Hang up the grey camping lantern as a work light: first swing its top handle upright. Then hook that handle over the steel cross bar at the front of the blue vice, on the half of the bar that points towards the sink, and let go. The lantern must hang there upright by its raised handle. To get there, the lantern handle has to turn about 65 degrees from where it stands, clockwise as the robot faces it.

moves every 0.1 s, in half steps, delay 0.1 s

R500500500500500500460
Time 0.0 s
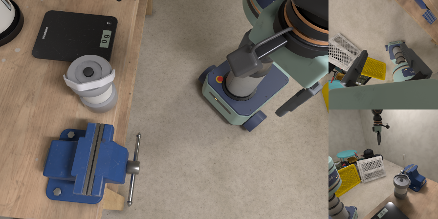C568 R539586292500600500437500577080e585481361

R484506506500502506460
R459518511502508515460
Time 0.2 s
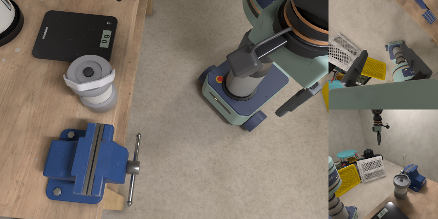C568 R539586292500600500437500577080e585481361

R427532520503512526500
R401542525505516533460
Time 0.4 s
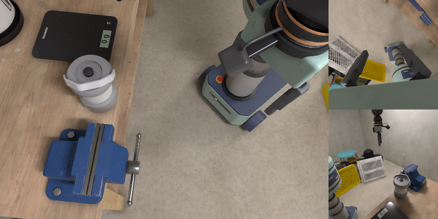C568 R534588293494600501439496579069e585482360

R385548529505520539475
R380548532505520541500
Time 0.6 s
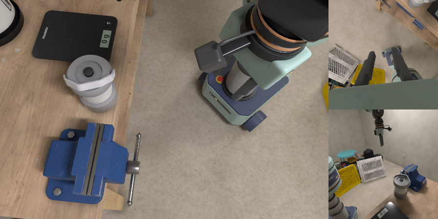C568 R525592296484599503444488582033e585483358

R382548532504520543500
R382548532504520543500
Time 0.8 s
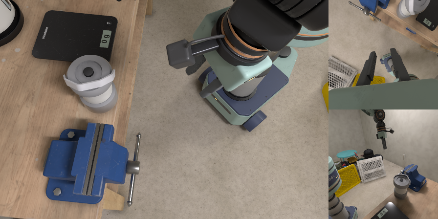C568 R514597299472596506451480585032e585486354

R380548533504520543500
R380546532504520543500
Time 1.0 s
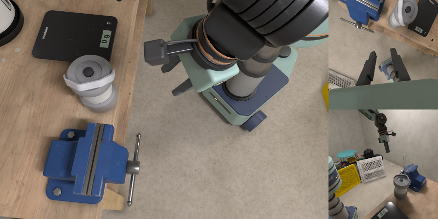C568 R504602302460591510460473588032e585490349

R386546533506520543500
R392548533505520541500
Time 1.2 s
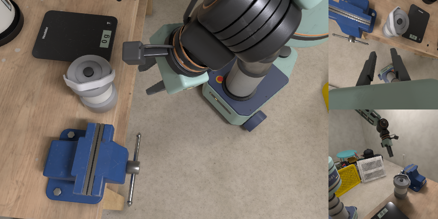C568 R493606305450585514470467589032e585496342

R411546526504516535500
R434542520503512526500
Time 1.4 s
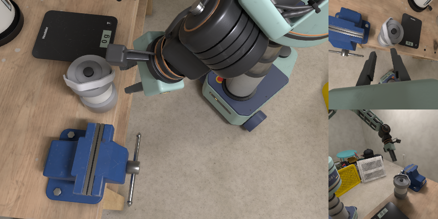C568 R483611308441578519479462590032e585504334

R459528513502506515500
R479516508500504508500
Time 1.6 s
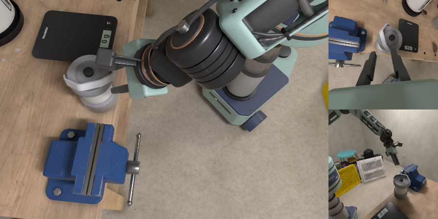C568 R478614310436574522485460590032e585512329

R491506504
hold
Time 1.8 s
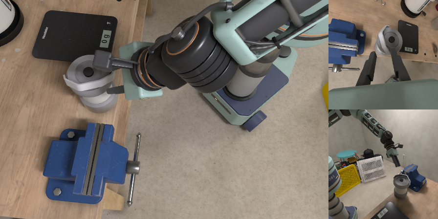C568 R476616310435572523487460591032e585515327

hold
hold
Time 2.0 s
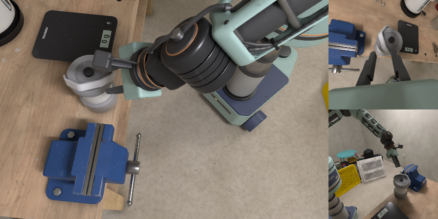C568 R476616310435572523487460591032e585516327

R499500502
hold
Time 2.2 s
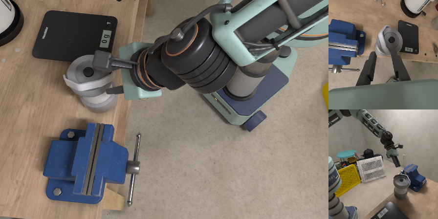C568 R476616310435572523487460591032e585516327

hold
hold
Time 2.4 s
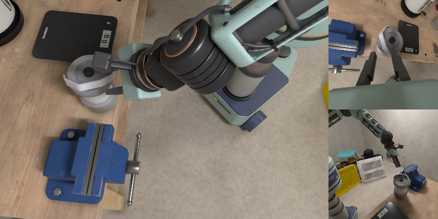C568 R475616310435572523487460591032e585516326

R503496505
R499502504
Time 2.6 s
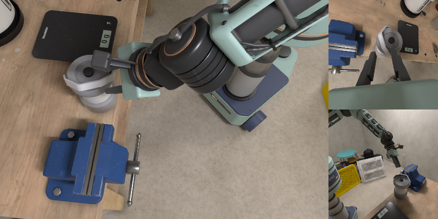C568 R475616311435572523488460591032e585516327

R484520504
R469538507
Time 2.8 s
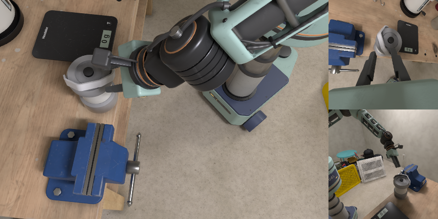C568 R475616311435572523487460591032e585516327

R459548511
R463546512
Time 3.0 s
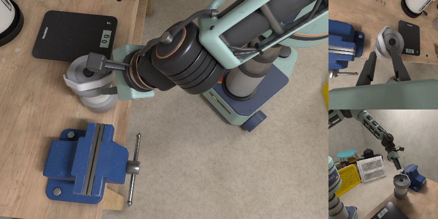C568 R472620312435572523487460591032e582519326

R472534511
R478522512
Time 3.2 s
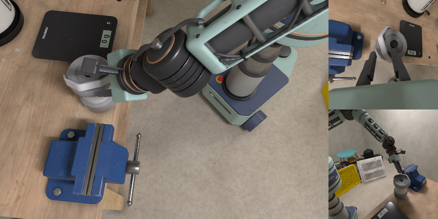C568 R469624312435572523487460591032e579523325

R487510517
R494500521
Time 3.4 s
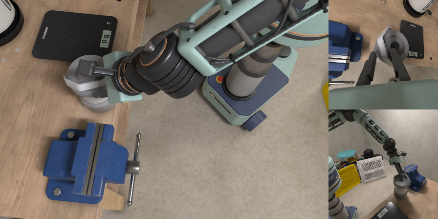C568 R467626313435572523487460591032e577525325

R498492522
R496488520500498500500
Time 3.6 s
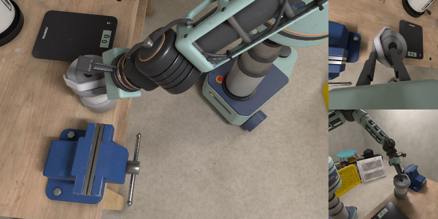C568 R467626315435572523487460591032e576525325

R496486522
R497488526498500499500
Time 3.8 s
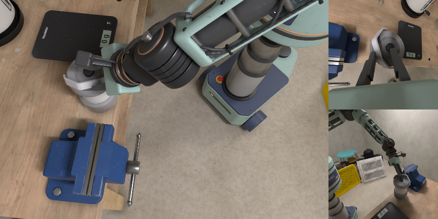C568 R466626317435572523487460591032e576524326

R495496526486500498500
R494504521474500497500
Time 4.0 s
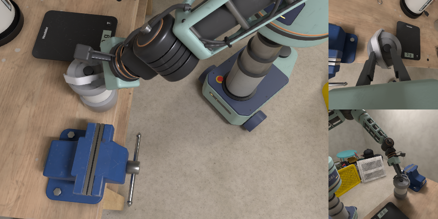C568 R466625319435572522487460591032e576522327

R495508517464500494500
R497508512462500493500
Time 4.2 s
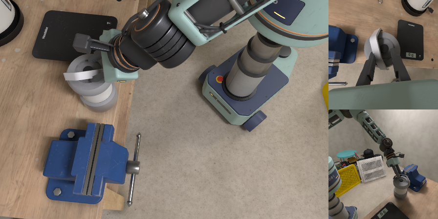C568 R465625321435575515486469594032e575519329

R497506510462500493500
R498506506462500495500
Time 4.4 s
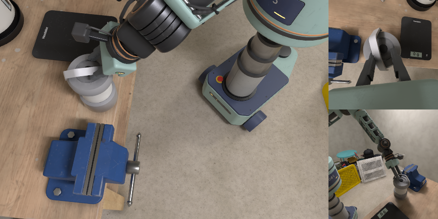C568 R465626322437577506486481597032e571515333

R499502502462500495500
R500502500464500494500
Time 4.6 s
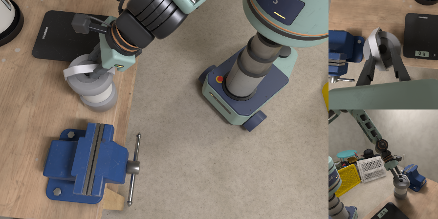C568 R465626323438578497486493599032e567512338

R502500501476500495500
hold
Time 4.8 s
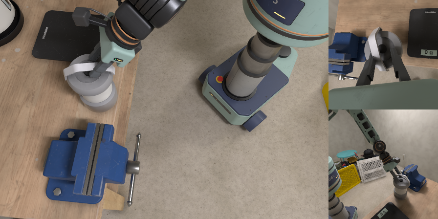C568 R465627323439579488486504599032e563509343

hold
R501498498
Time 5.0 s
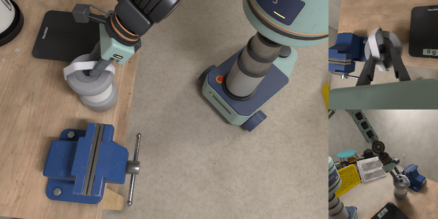C568 R465627323440579486486507599032e561508345

hold
hold
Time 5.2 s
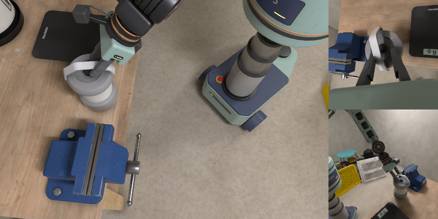C568 R465627323440579486486507599032e561507345

hold
R500498500500500500468
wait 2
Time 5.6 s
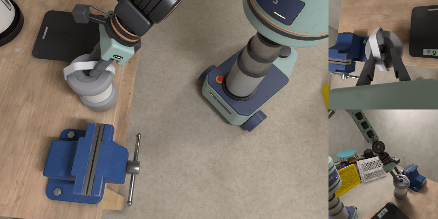C568 R465627323440579486486507599032e561507345

R502500501
hold
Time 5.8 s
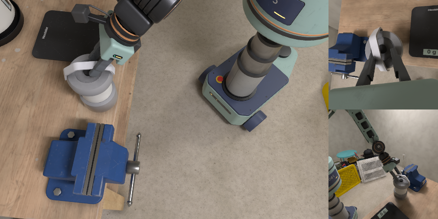C568 R465626323440579486486507599032e561507346

hold
hold
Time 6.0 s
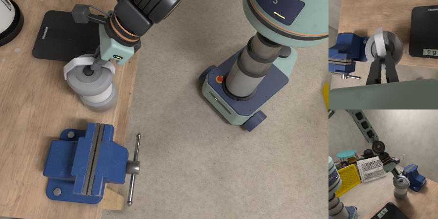C568 R465627323440579486486507599007e561507345

hold
R502494501
R504474499
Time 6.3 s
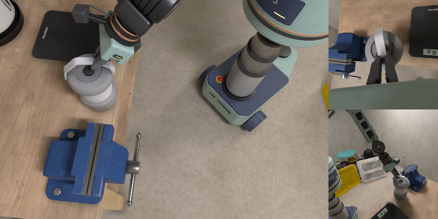C568 R465627323440579486486507599007e561507345

R511452497500502500500
R530444490498506501500
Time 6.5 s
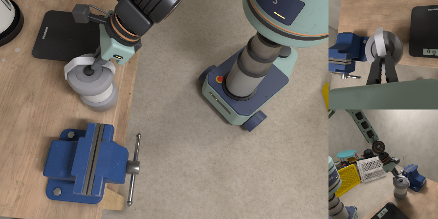C568 R465626323440579486486506599007e561507346

R558454481498512501500
R588474470499516502500
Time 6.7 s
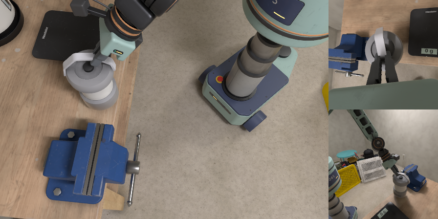C568 R467621322440579487487507599007e564503347

R607486463499518502500
R619498462500518500500
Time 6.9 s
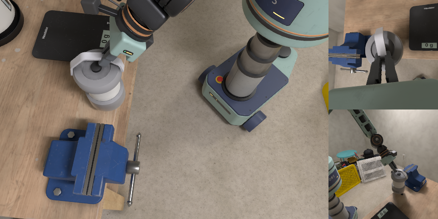C568 R471618320440579488490507599007e572501343

R612506466500518500500
R585528475502518501500
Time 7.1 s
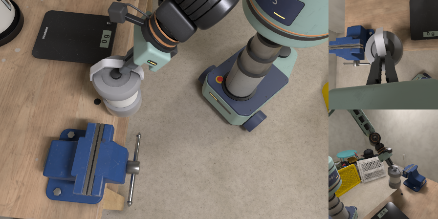C568 R481618316439579492496507600007e584502337

R555552483501516502500
R526580491499514502500
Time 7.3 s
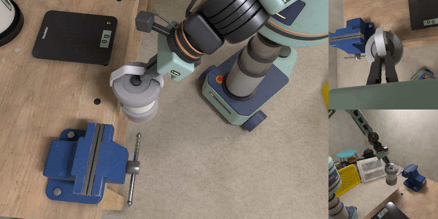C568 R493620312439579496503507600007e594504332

R506598495499510502500
R497610503500506500500
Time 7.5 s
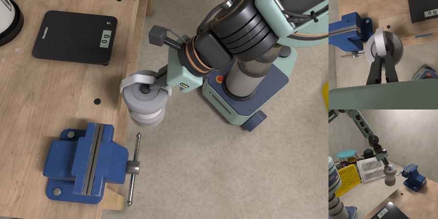C568 R496624311438579499506507600007e597511327

R496610501
R497600495
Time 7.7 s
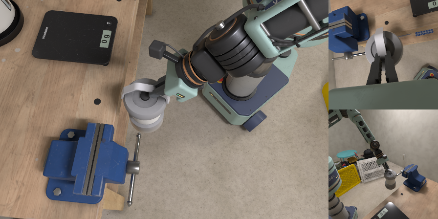C568 R496637311438578501510507599007e596519322

R496582486
R495552467
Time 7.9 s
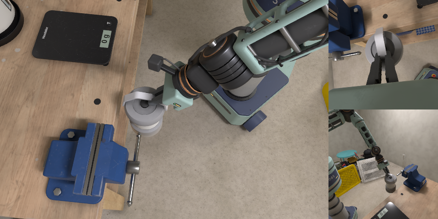C568 R495647311438579501510507599007e594528319

R494526448
R494508442
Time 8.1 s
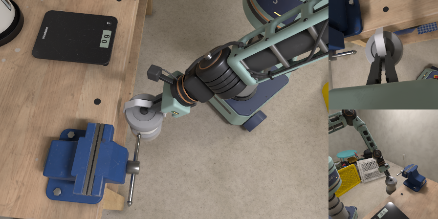C568 R495653309438579501510507599007e593534317

R496498451
R496496470
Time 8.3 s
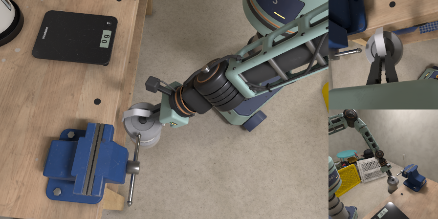C568 R494655303438579501510507599007e593536316

R499494483
R500496494
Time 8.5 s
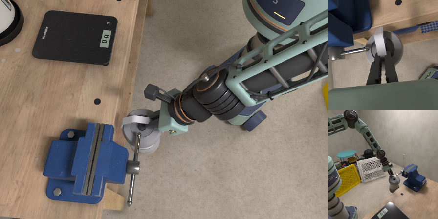C568 R494655300438579501510507599007e593538315

hold
hold
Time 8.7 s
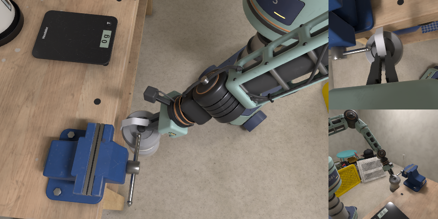C568 R493654299438579501510507599007e593538315

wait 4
R501494502
hold
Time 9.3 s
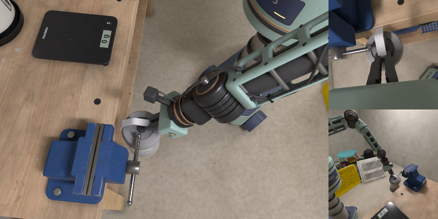C568 R493655299438579501510507599007e593538315

hold
hold
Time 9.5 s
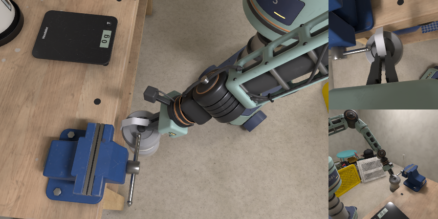C568 R493654299438579501510507599007e593538315

R501496496
R499496483
R497496466
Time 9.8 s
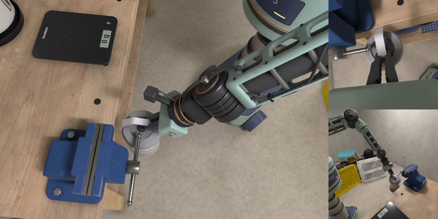C568 R493654299438579501510507599007e593538315

R497496453
R498496451
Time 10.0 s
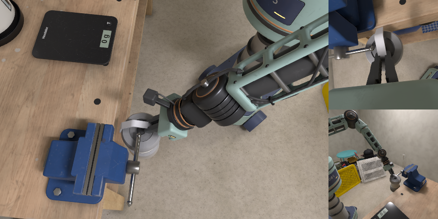C568 R493654296438579501510507599007e593539315

R495500459
R494504469e490516497
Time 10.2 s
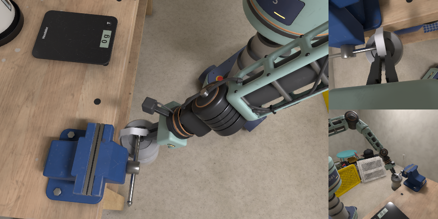C568 R493654292438579501510507599007e593541315

R495502482
hold
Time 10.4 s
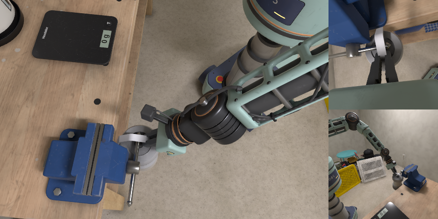C568 R492655289438579501510507599007e593542314

hold
hold
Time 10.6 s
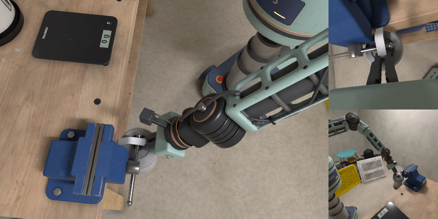C568 R492655287438579501510507599007e592543314

R499500502500500500529
hold
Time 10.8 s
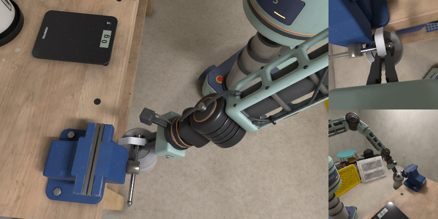C568 R492655287438579501510507599007e592542314

R501498502
hold
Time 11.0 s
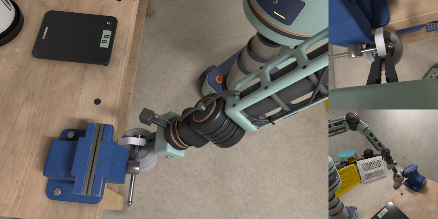C568 R491655287439579501510507599007e591543314

hold
hold
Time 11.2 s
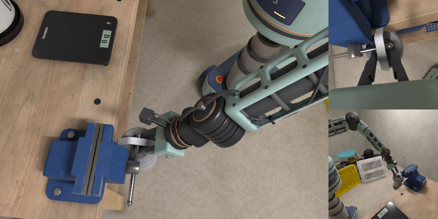C568 R491655288438579501510507599037e592542314

R508488500
R525470501
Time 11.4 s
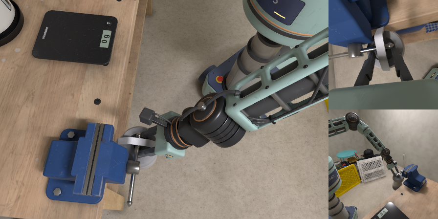C568 R492655288438579501510507599036e592542314

R544444500
R558426500
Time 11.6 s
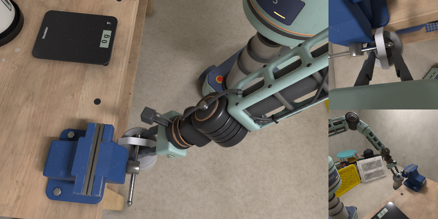C568 R492654288438579501510507599036e593541315

R566416501
R568412501
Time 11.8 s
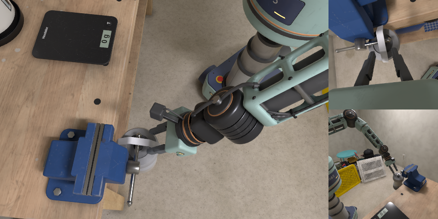C568 R498647287438579501510507599036e598535315

R565418500
R552434501
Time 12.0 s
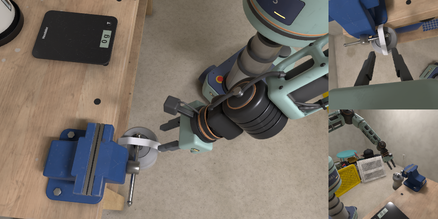C568 R504639287438579500510507599036e605528317

R533456501
R516478501
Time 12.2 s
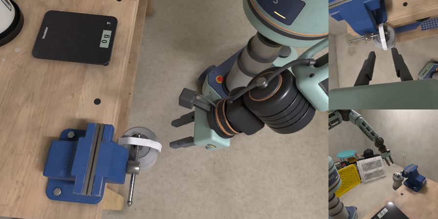C568 R509633287438579500510507599036e610522319

hold
hold
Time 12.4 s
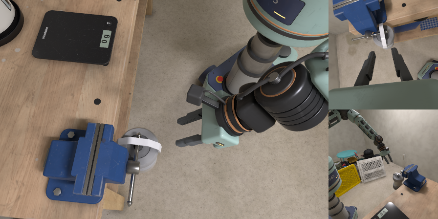C568 R512630287438579501510507599036e612520320

hold
hold
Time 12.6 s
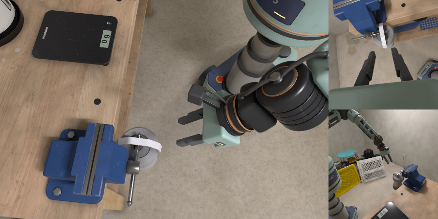C568 R512630287438579501510507599036e612520320

hold
hold
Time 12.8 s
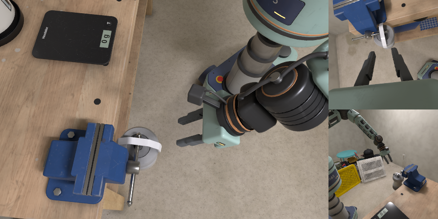C568 R512630287438579501510507599036e612520320

hold
hold
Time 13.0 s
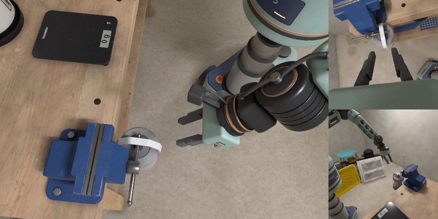C568 R512630287438579501510507599036e612520320

hold
hold
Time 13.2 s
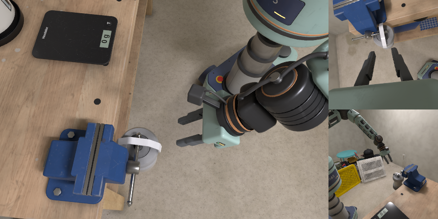C568 R512630287438579501510507599036e612520320

hold
hold
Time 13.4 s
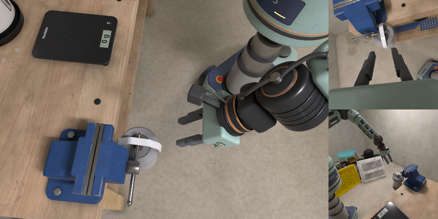C568 R512630287438579501510507599036e612520320

hold
hold
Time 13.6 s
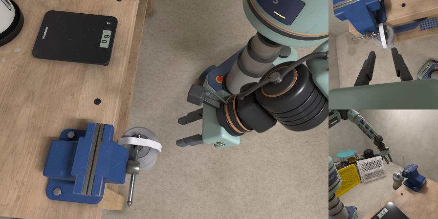C568 R512630287438579501510507599036e612520320

hold
hold
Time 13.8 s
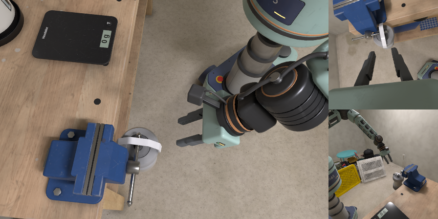C568 R512630287438579501510507599036e612520320

hold
hold
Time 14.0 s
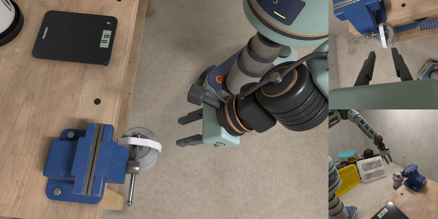C568 R512630287438579501510507599036e612520320

done
